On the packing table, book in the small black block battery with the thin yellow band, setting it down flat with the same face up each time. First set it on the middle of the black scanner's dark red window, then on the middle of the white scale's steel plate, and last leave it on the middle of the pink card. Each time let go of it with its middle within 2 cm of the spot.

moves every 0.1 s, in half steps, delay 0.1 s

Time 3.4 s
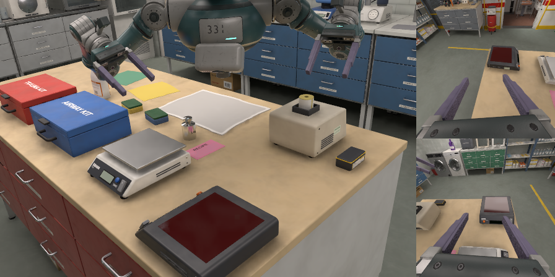C527 R454575486565553445429515431080e412580560 L571575484457559432415501553080e608578564

hold
R496500495500502500500 L506506502
R489502488501508503500 L517518504503502499500
R477504476500516504500 L534538510505504496500
R464506463500526507500 L552556515509508494500
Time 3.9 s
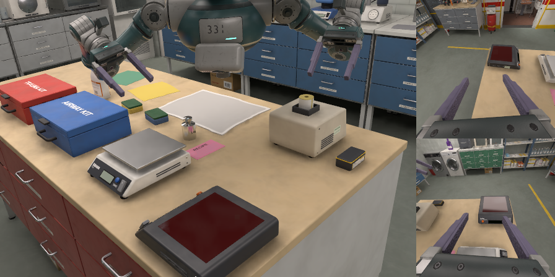C527 R452576483561554442426514435080e412580560 L574579485457560433416501554080e607580566

R455510452502532508500 L564574522512508493500
R449510446504536509500 L571584526512510493500
R445510446502538511500 L569588533511510490500
R445510446502540511500 L567590536511510490500
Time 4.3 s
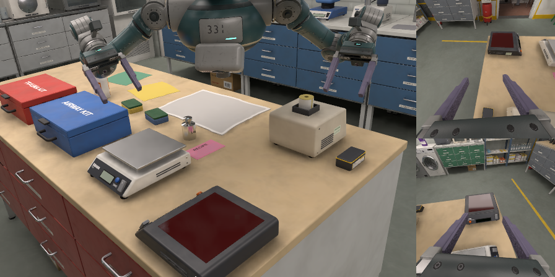C527 R444577474546558432414511451080e410578558 L586592489455566440420500559080e604582570

R445510446502540511500 L564590541512508489500
R445510446504538509500 L562590544511508490500
R445508448504536509500 L559592549512510489500
R449508453504534509500 L554594553512510489500
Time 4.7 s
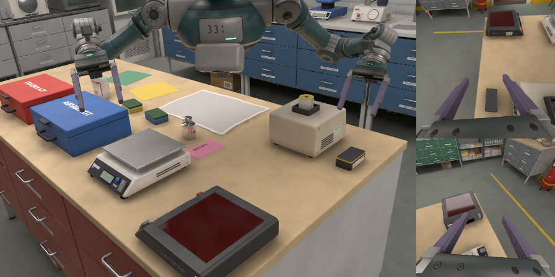C527 R433580464522562425403505475080e408574554 L599610497456573447423500564080e601583576

R458506461502530508500 L548594555512510489500
R471506472501522506500 L543596556511510490500
R485504486502512504500 L534588550511510490500
R494502494 L525580542508508491500
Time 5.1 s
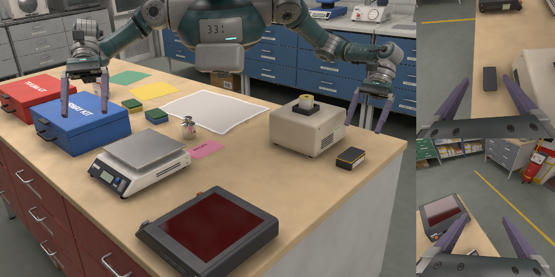C527 R425581456506564423400501493080e408571548 L608629508457579456428500570080e600583579

L513562527507506493500
L503546514506504494500
L501524503
L500510500
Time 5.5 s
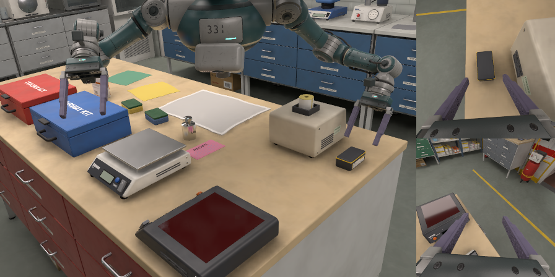C527 R425581456504565424400500494080e408571547 L610641513459583462431500573080e599584579

L500502500
hold
hold
L496508495
L489518491
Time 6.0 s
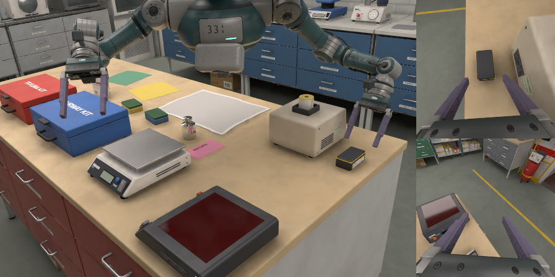C527 R425581456504565424400500494080e408571547 L610642513459583462431500573080e599584578

L482530484
L479536482498500499493
L482534484
L485528486500500500460
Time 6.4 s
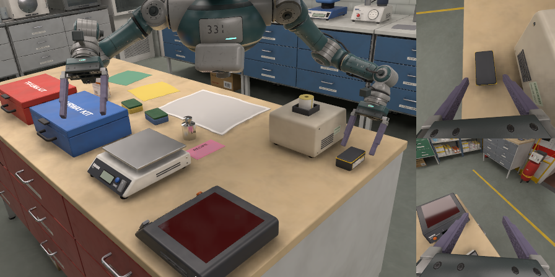C527 R425581456504565424400500494080e408571547 L606648510459583461431500573080e597587576

L490520489500500500460
L493514493500500500460e491510492
hold
hold
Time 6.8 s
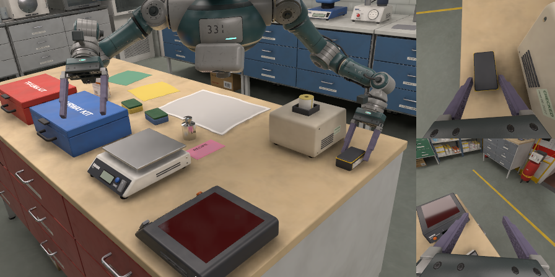C527 R425581456504565424400500494080e408571547 L604651508459583461431500573056e596588575

hold
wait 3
L501486498
L498468496500498500500
L491440485500496500500
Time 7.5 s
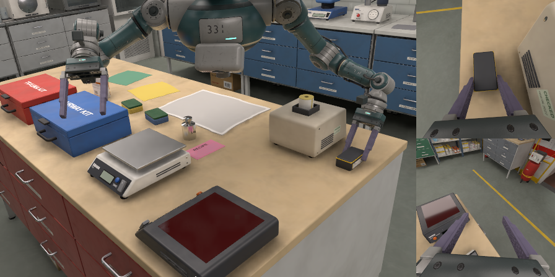C527 R425581456504565424400500494080e408571547 L604651508459583462431500573050e596589575

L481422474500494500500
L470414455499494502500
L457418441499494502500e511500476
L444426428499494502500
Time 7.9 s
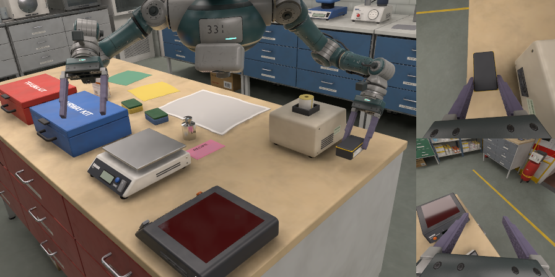C527 R425581456504565424400500494080e408571547 L601637503462583461429500570050e598586576

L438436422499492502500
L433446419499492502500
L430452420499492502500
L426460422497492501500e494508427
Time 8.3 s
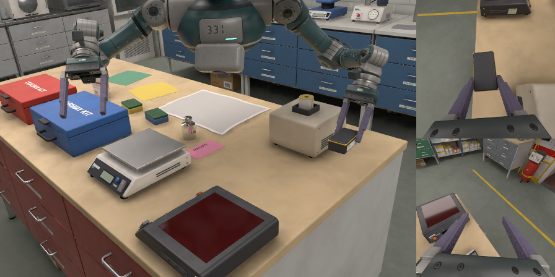C527 R425581456504565424400500494080e408571547 L589624489463584459425500567050e601587566

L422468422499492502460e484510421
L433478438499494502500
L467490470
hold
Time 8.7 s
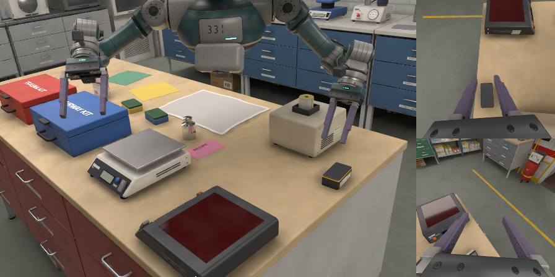C527 R425581456504565424400500494080e408571547 L575617474465583457422500563039e599588551

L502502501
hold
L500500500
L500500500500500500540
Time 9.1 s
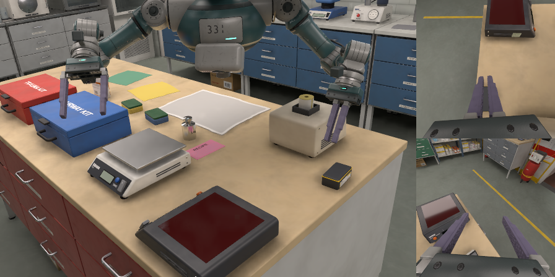C527 R425581456504565424400500494080e408571547 L574617473465583457422500563004e599588550

L507506507500500500540
L515516517499500502540
L532532535496502502540
L547546549494502506540
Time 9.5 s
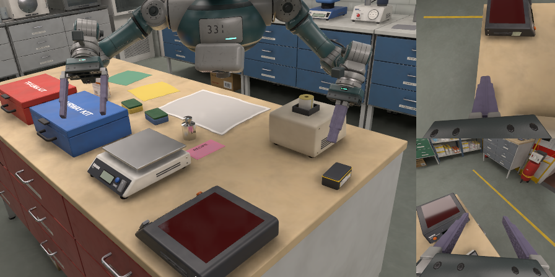C527 R425581456504565424400500494080e408571547 L575618474465583456422500563003e599588553

L558560558494502506540
L560568562494502506540
L551568554492504505540
L542564541492502505540
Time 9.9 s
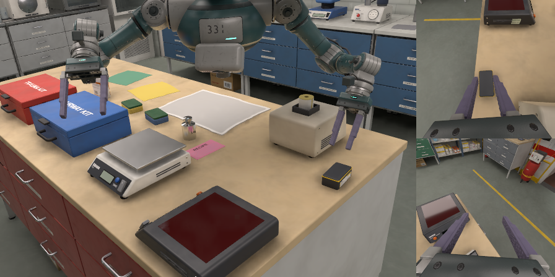C527 R425581456504565424400500494080e408571547 L586629485461579453423500564039e598589567

L525554523496502502532e482512513
L509538508499502502500
L498520499
hold
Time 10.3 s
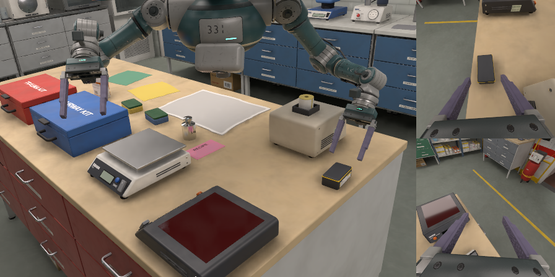C527 R425581456504565424400500494080e408571547 L591640491458577451424500565075e595591571

L500502500
hold
hold
L496508495
L491516487
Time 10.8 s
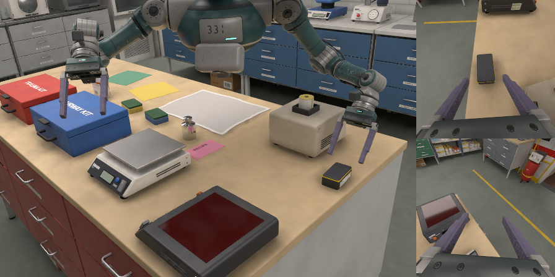C527 R425581456504565424400500494080e408571547 L591641491458577452424500565080e595591571

L484528480
L480536475498500499493
L479536477
L483530482500500500460
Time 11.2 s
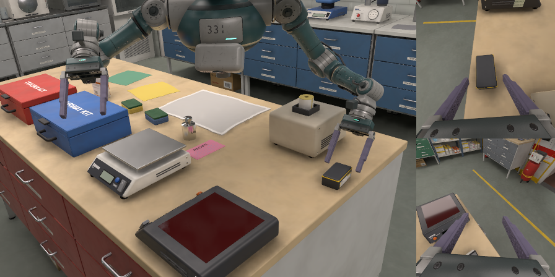C527 R425581456504565424400500494080e408571547 L588647487458576451424500565080e593593567

L489520488500500500461
L494512491
L498506496
hold
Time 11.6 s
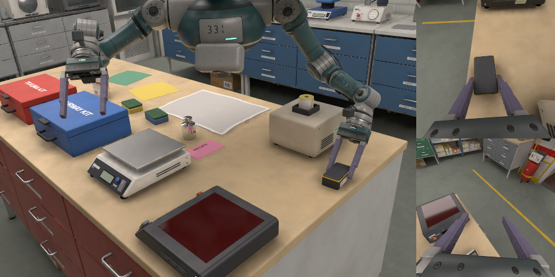C527 R425581456504565424400500494080e408571547 L586651484458576451424500566050e591594564

hold
L499488497501500498490
L499470494
L494438484500498500500
L487414473499496502500
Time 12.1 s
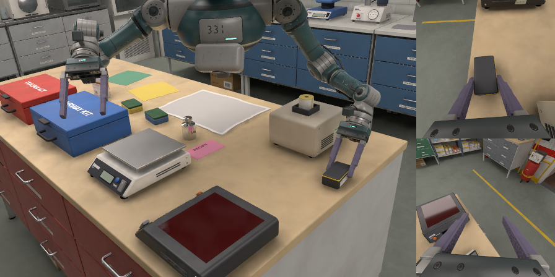C527 R425581456504565424400500494080e408571547 L585647484459577452424500566050e593593565

L475404453499494502500e510494473
L466408438497494501500
L455418426497494501500
L449426420499494502500
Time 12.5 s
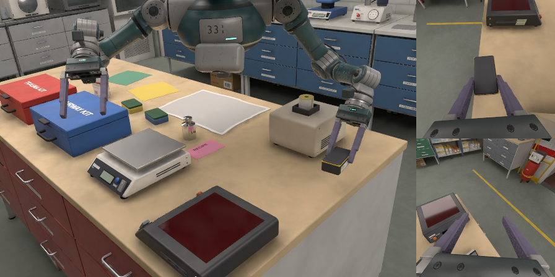C527 R425581456504565424400500494080e408571547 L581632476460577450422500563050e594592560

L440434416499492502500
L436442419499492502500
L426450419497494501500e459494412
L422454422499494502500
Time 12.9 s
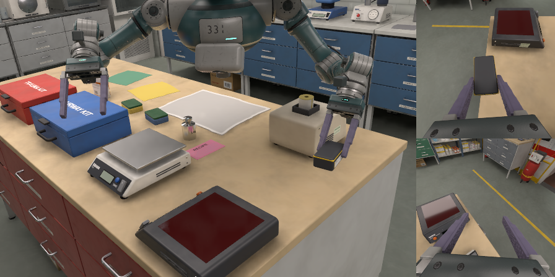C527 R425581456504565424400500494080e408571547 L570619460463577449419500559050e593591543

L415460424499494502500
L412464430499494502500
L404470434497494501500
L398472440497494501500
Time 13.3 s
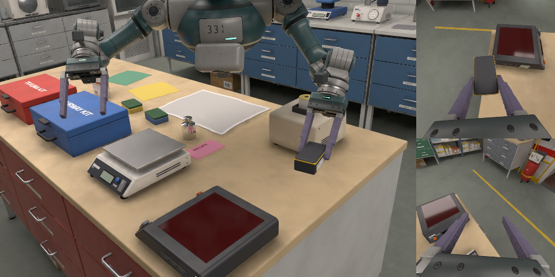C527 R425581456504565424400500494080e408571547 L554611445465577447417500555050e583588526

L394476446497494501500
L392480454499494502500
L387486461499494502500e444462457
L383490468499494502500e453454458
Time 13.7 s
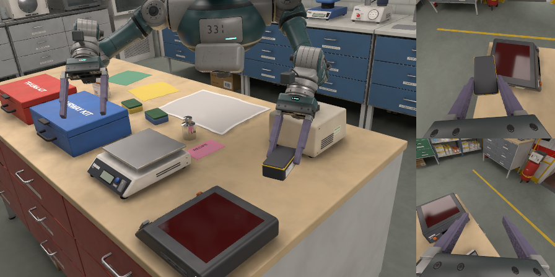C527 R425581456504565424400500494080e408571547 L534606434468577445414501552050e569582515

L384496473499494502500e451450462
L384500481499494502500e439450468
L390506487499494502500e433452478
L404512493499496502500e435458487
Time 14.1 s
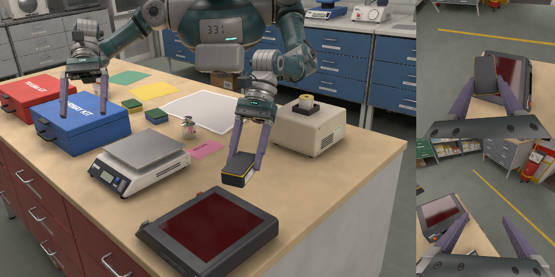C527 R425581456504565424400500494080e408571547 L508605427471577443412501547050e555570506

L432518499e452470493
L458520499501498503500e469480497
L481514500
hold
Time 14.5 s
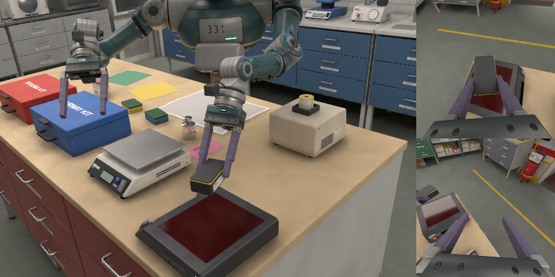C527 R425581456504565424400500494080e408571547 L497608427472577443411501545050e548565505

hold
hold
L500500500
R500504500 L500504500
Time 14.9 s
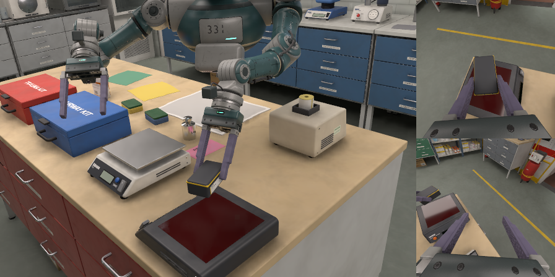C527 R425581456504565424400500494080e408571547 L496609427471577443411500545050e547565505

R500516500e500516500 L500516500e503518499
R500534500e500536500 L500534500e503536499
R500550500e500550500 L500548500e500550500
R500558500e502552504 L499556497497500501500e499552502
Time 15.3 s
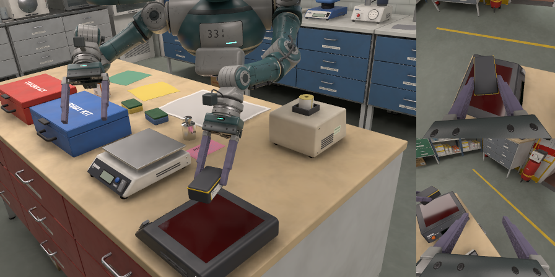C527 R425587456504565424400500494080e408577547 L496615427472577443411500545050e547571505

R501552498e501548503 L498550499e499546502
R501544498e500542500 L500544500e500542500
R500538500e498538499 L500534500e501538498
R498534499e498538499 L501532498e501536498
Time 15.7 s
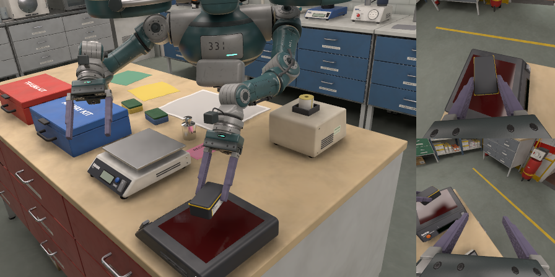C527 R425596456504565424400500494080e409584548 L496624427471577442411500545050e547578505

R500524500e497532493 L501522498e502532497
Le499520497
hold
hold
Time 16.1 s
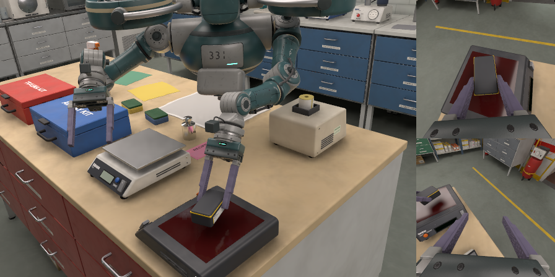C527 R425600456504565424400500494080e408590547 L496628427471577443411500545050e547584505

hold
hold
L499510502
L499522502
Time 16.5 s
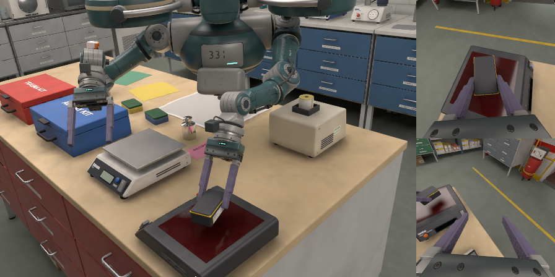C527 R425600456504565424400500494080e408590547 L496628427471577442411500545050e547584505

L499532502
L499532502e499504497
L499524502
L501514498500500500530
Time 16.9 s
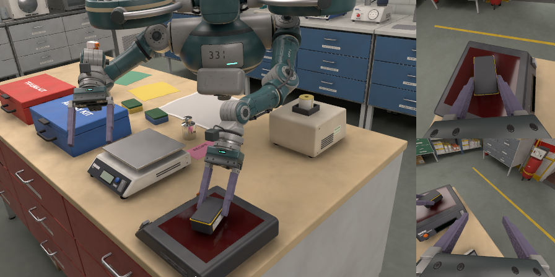C527 R425600456504565424400500494080e408590547 L496634427471577442411500545050e547586506

hold
L498502499
hold
hold
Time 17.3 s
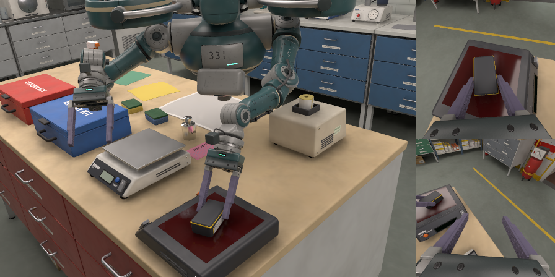C527 R425600456504565424400500494080e408590547 L496635427471577443411500545057e546586506

hold
hold
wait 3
L500500500500500500460
L500500500500500500460
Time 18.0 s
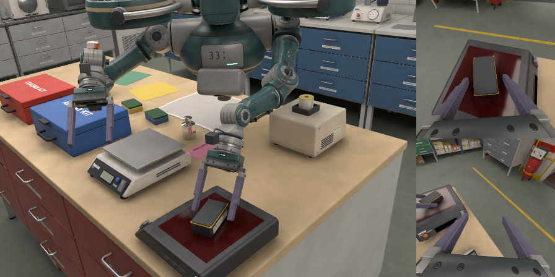C527 R425600456504565424400500494080e408590547 L496636427471577443411500545080e546586506

L500500500500500500460
hold
L500500500500500500467
hold
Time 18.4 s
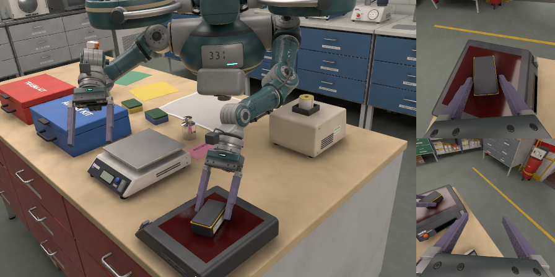C527 R425600456504565424400500494080e408590547 L496636427471577443411500545057e546586506

hold
hold
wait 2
L497488505
L493474515500502500500
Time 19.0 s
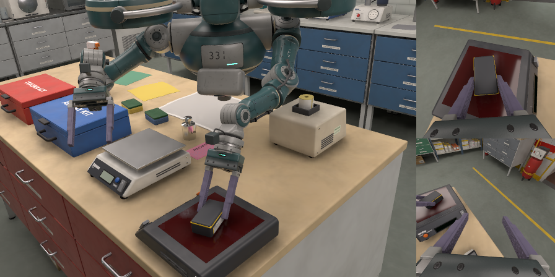C527 R425600456504565424400500494080e408590547 L496636427471577443411500545050e546586506

L480462532500514500500
L468458551500526500500
L455460571499536502500
L450466582499540502500
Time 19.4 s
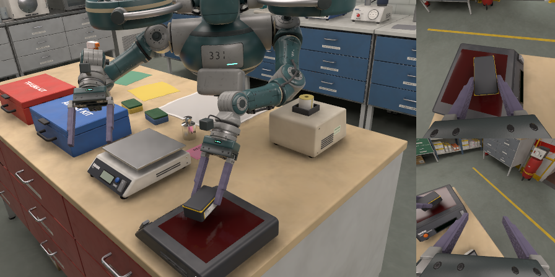C527 R425600456504565424400500494080e408590547 L490628437463577447418500557050e553587505

L448472588500542500500
L446476591502542501500
L445480590502542501500
L446484591502542501500
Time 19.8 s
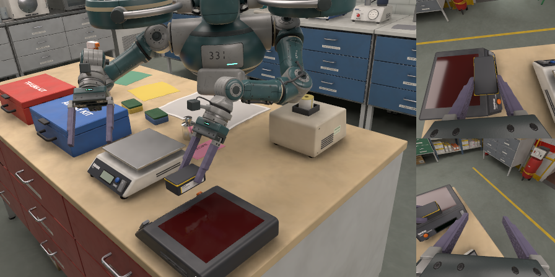C527 R425600456504565424400500494080e408590547 L481623452452577458435500576050e556589506

L447484590499542502500
L448486593499542502500
L446488591500542500500
L448490593502540501500
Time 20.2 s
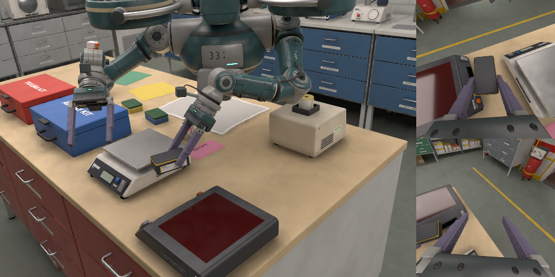C527 R425600456504565424400500494080e408590547 L471621470442577473459500591050e556590506

L448490593502540501500
L449492595501542503500
L451494592499542502500
L450496594499542502500
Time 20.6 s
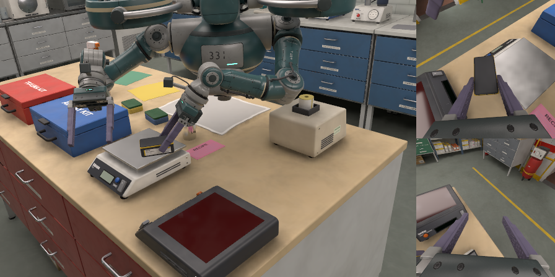C527 R425600456504565424400500494080e408590547 L460619489436577491486500599050e551589507

L451498592500540500500
L453502591500540500500
L459506583500536500500
L463508573502532501500e461508520
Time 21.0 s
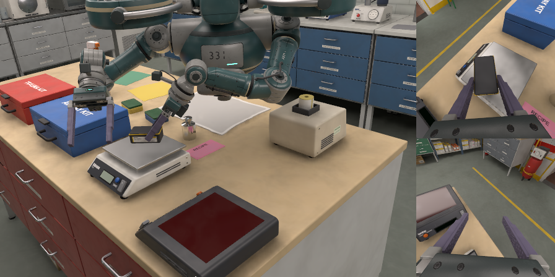C527 R425600456504565424400500494080e408590547 L451620507437577508513500599050e543589508

L474512552502524501500e469510518
L485512531502516501500e482508513
L494510513499508502500e495502504
hold
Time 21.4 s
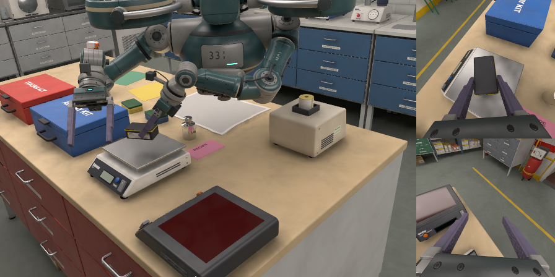C527 R425600456504565424400500494080e408590547 L446622516439577519528499596050e536590511

hold
hold
L501512498
L501526498
L501538498
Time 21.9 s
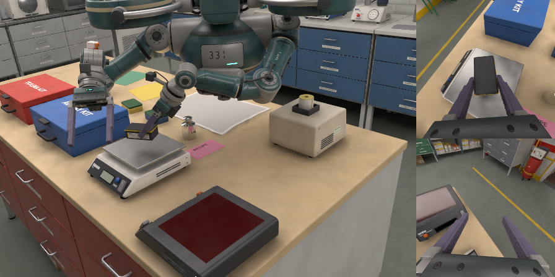C527 R425600456504565424400500494080e408590547 L446623517438577519529500596050e536590512

L498534499
L498526499
L500518500500500500530
hold
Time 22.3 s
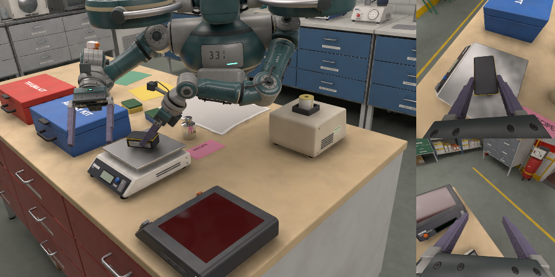C527 R425600456504565424400500494080e408590547 L446630517438577519529500596050e537593513

L500502500
hold
hold
hold
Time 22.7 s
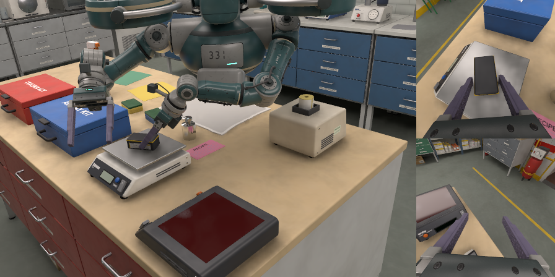C527 R425600456504565424400500494080e408590547 L446631516438577518529500596065e537594514

hold
hold
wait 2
R500496500 L500496500
R500486500e500486500 L500486500e499488502
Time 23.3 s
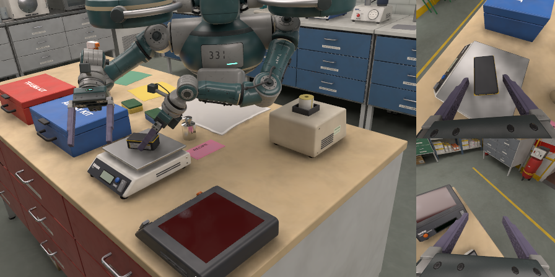C527 R425600456504565424400500494080e408590547 L446631517438576519529500596080e537594513

R500472500e500472500 L500472500e499472502
R498458499e500456500 L500458500e500458500
R500448500e499450497 L500448500e499450497
R500440500e498446496 L500440500e498446496
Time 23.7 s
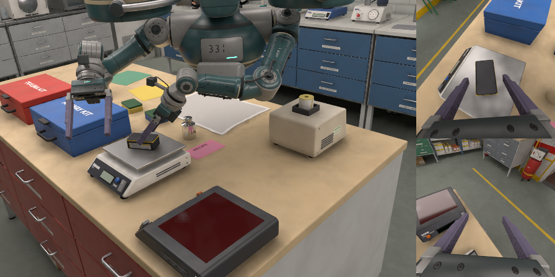C527 R425593456504565424400500494080e408585547 L446625517438576519529500596080e537589514

R500444500e499450497 L498446499e498450499
R500452500e500452500 L500452500e498452499
R500456500e500454500 L500456500e500454500
R500458500e499456502 L500456500e500456500
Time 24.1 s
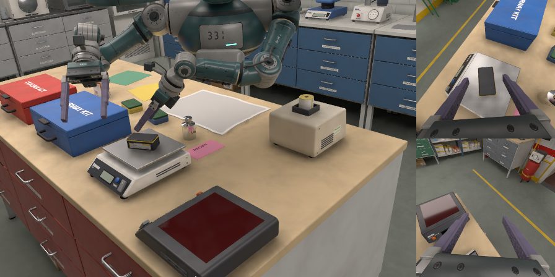C527 R425583456504565424400500494080e408575546 L446614517438576519529500596080e537579513

R500456500e500456500 L500456500e500456500
R500456500e500456500 L500456500e500456500
R500454500e500456500 L500456500e500456500
R500460500e501458503 L500460500e499458502
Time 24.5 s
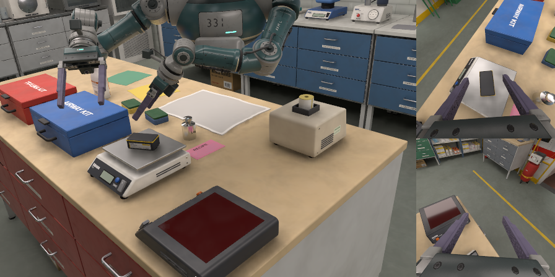C527 R425574456504565424400500494080e408566547 L446605516438576519529500596080e537570513

R500470500e501464506 L500470500e500462504
R500486500
hold
hold
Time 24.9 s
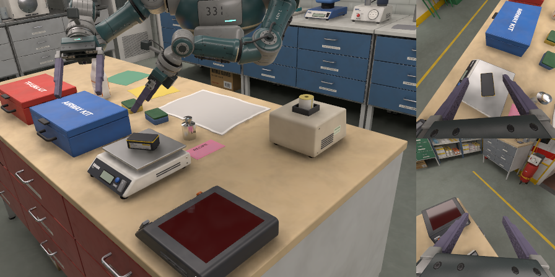C527 R425569456504565424400500494080e408559547 L446601516438577519529500596080e537563514

hold
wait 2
R504506509503494499500 L507498497500498500500
R505516522504488500500 L517498492501494498500
R510530540509480501500 L531500484501488498500
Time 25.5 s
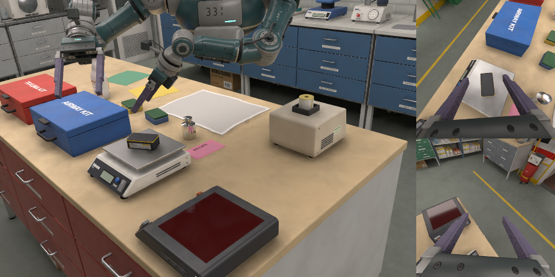C527 R425569457505565424400500493080e408559548 L446600516438576518528500596080e537563513

R515540555512472503500 L543500478499482497500
R520548565515466502500 L557500470499476497500
R521552571516462505500 L566498464499472497500
R520556572516460505500 L573498461499470497500
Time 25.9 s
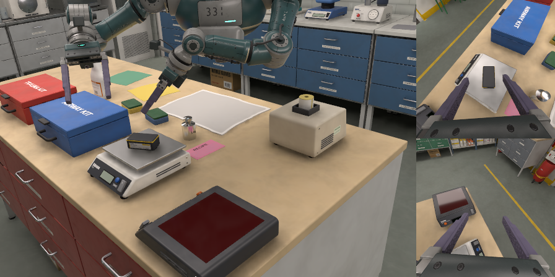C527 R428578468519571433404500472080e407560559 L456600511437577510515500599080e549566511

R519556571516462505500 L571498463499472497500
R517556573516462508500 L573500461500472496500
R517556573515460510500 L573500461500470496500
R517556573515460510500 L573500461500470496500
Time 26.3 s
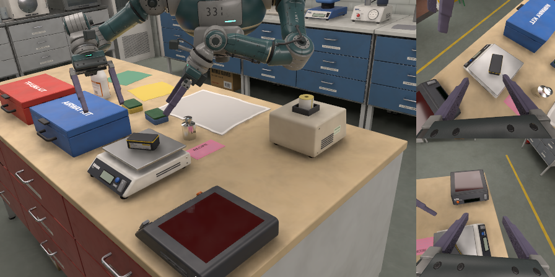C527 R431587481531578445413500451080e408562565 L468600505438578499497500600080e559567511

R517556573515462510500 L574498462499470497500
R517556570512462510500 L574500462499472497500
R517558570511462512500 L571500463501470498500
R517558570511462512500 L574500462502470497500
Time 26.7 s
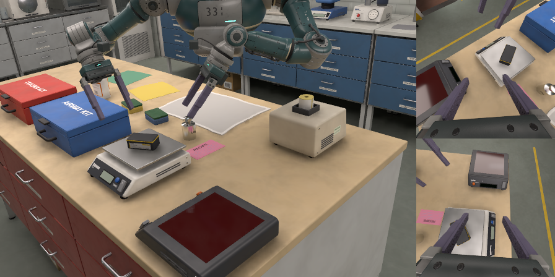C527 R435598495538584462429500430080e409563571 L483600497441580486477500597080e571567513

R516558567510462514500 L574498462502470497500
R514558564510462514500 L573498464500472496500
R515560562509462515500 L572500465500472496500
R514556552507466514500 L564500467502474497500
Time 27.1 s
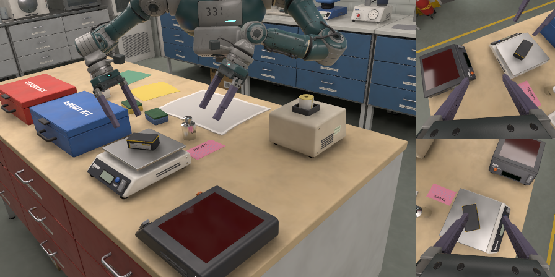C527 R438610509538590478450500413080e411563577 L498599490447581475457499590080e582566516

R515552543507470512500 L556500472501478498500
R510538525505478508500 L539500480501484498500
R506526513501486506500 L525500487501490498500
R502514504 L512500493
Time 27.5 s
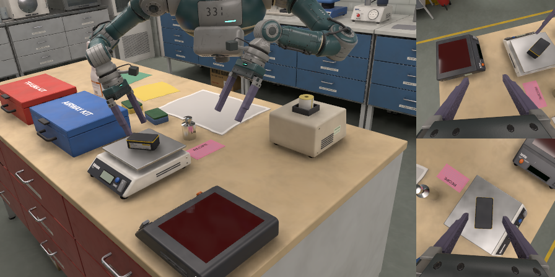C527 R441620518534593489469500405080e411563579 L509599484452582468444499583080e589565520

hold
hold
hold
hold
R507514497
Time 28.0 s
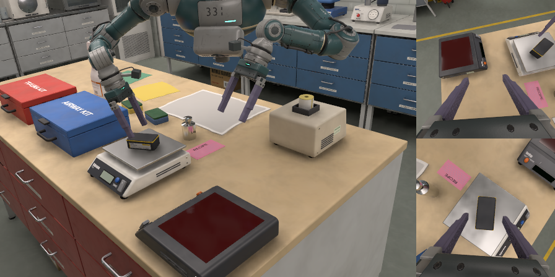C527 R441622518533594490472500404080e411563579 L511599483453582468442499582080e590564520

R510528495502500501493
R516540494
R515542495500500500460
R512536496500500500460
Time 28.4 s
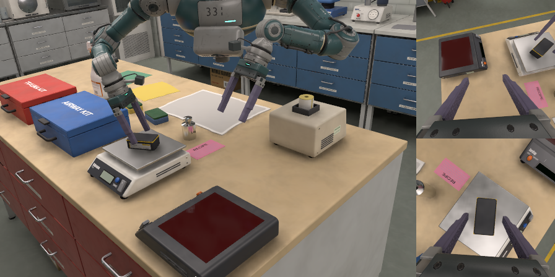C527 R443628517532594491472500404080e412565577 L511599483453582468443499582080e590564520

R508524498500500500460
R504510498500500500468
hold
hold
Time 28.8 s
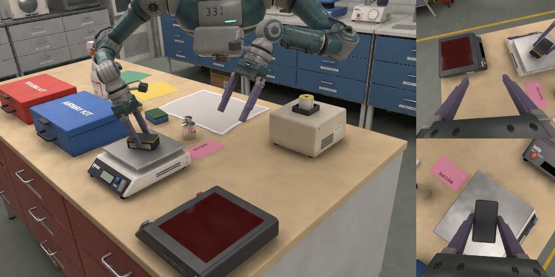C527 R445632517533594491472501404050e413568576 L511599483453582468443499582080e590564520

hold
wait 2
R506486499e504502500
R515474495500498500500
R535460494498486499500
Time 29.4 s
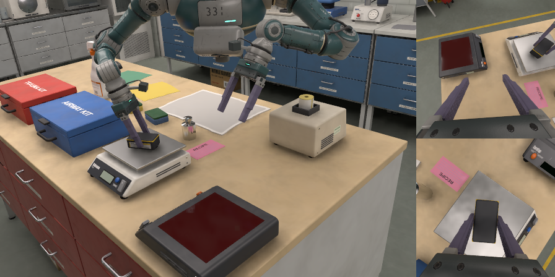C527 R445631517533594491472501404050e414568576 L511599483453582468443499582080e590564520

R554456497498474499500
R579456506500464500500
R595466515500462500500
R609478527499460497500
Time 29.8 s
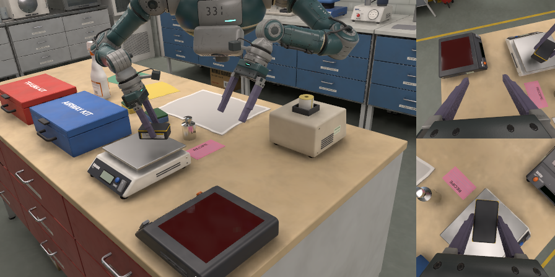C527 R457623517533594497490500401050e413568570 L511599483453582468443499582080e590564520

R608492538499462497500e543548463
R605506551501464498500
R596520561501466498500
R582540572501468498500
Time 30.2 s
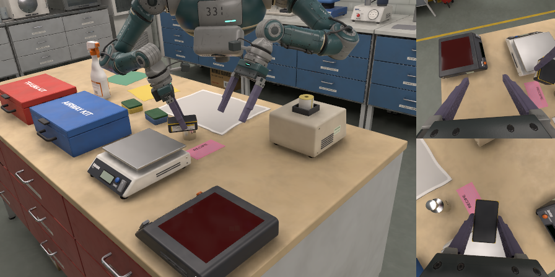C527 R478623525533594505515500401050e420577563 L511599483453582468443499582080e590564520

R566556575499472497500
R542568565500476500500
R524572548500478500500
R507560526500484500500
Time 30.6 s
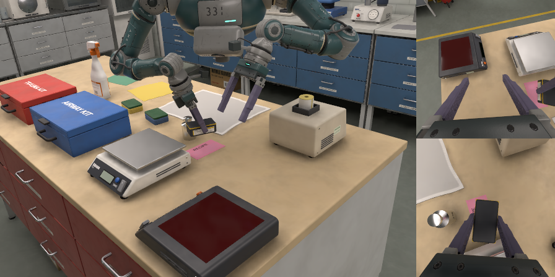C527 R490634539532594511534500406050e427582566 L511599484453582468443499582080e590564520

R500540512500490500500
R496518502
R498506499
hold
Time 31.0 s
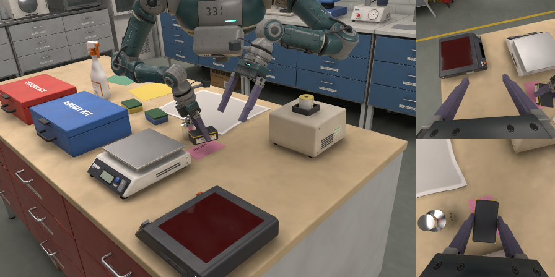C527 R490642541531594513540500408050e428582568 L511599483453582468443499582080e590564520

hold
R500508500
R500518500
R500528500e509504508
R500530500
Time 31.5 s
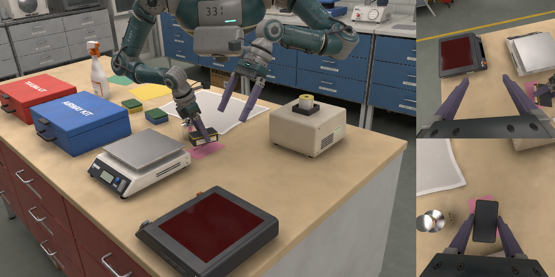C527 R490644541531594513539500408050e428583568 L511599483453582468443499582080e590564520

R502526501
R500520500
R500514500
R500510500
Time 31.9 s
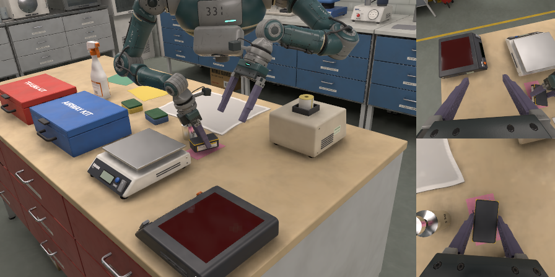C527 R491650541531594513539500408050e430583569 L511599483453582468443499582080e590564520

hold
hold
R498498499
hold
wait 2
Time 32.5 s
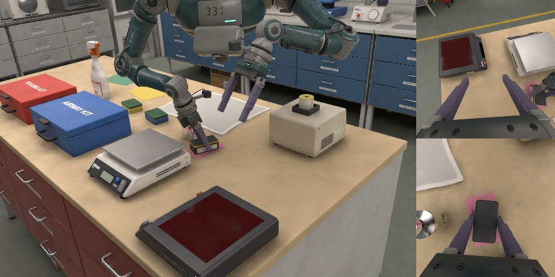C527 R491651541531594513539500408050e430583569 L511599483453582468443499582080e590564520

R500500500501500498530
hold
R500500500500500500500
hold
hold
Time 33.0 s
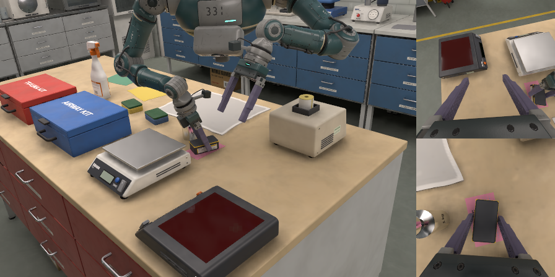C527 R491651541531594513539500408062e430583569 L511599483453582468443499582080e590564520

hold
hold
hold
R498498499
R497488498
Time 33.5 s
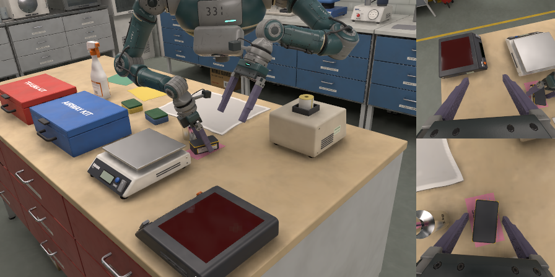C527 R491651541531594513540500408080e430583569 L511599483453582468443499582080e590564520

R490472496
R483448494
R473426490
R471416489
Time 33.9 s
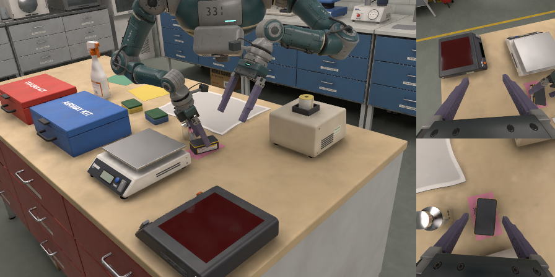C527 R488643541532594513539500408080e428582568 L511599483453582468443499582080e590564520

R473416487
R478436490
R485458493e488492492
R492478497
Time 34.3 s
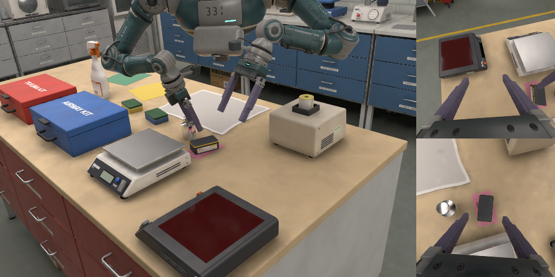C527 R483628538531594513539500408080e421577565 L511599483453582468443499582080e590564520

R498492499501500498500
hold
hold
hold
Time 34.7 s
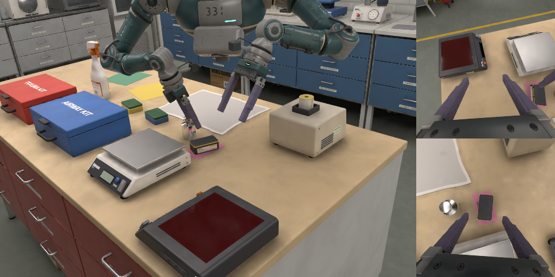C527 R483627538532594513539500408080e421577565 L511599483453582468443499582080e590564520

hold
hold
hold
hold
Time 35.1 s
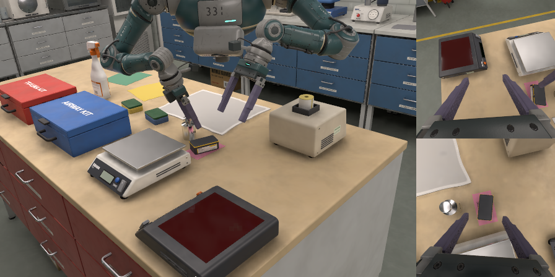C527 R483627538532594514539500408080e421577565 L511599483453582468443499582080e590564520

hold
hold
hold
hold
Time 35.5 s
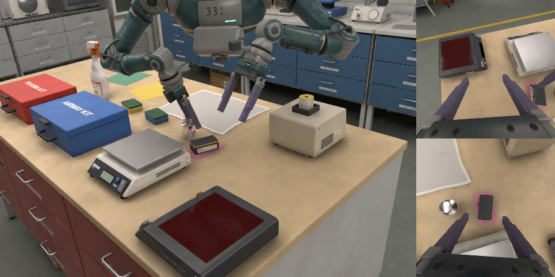C527 R483627538532594514539500408080e421577565 L511599483453582468443499582080e590564520

done
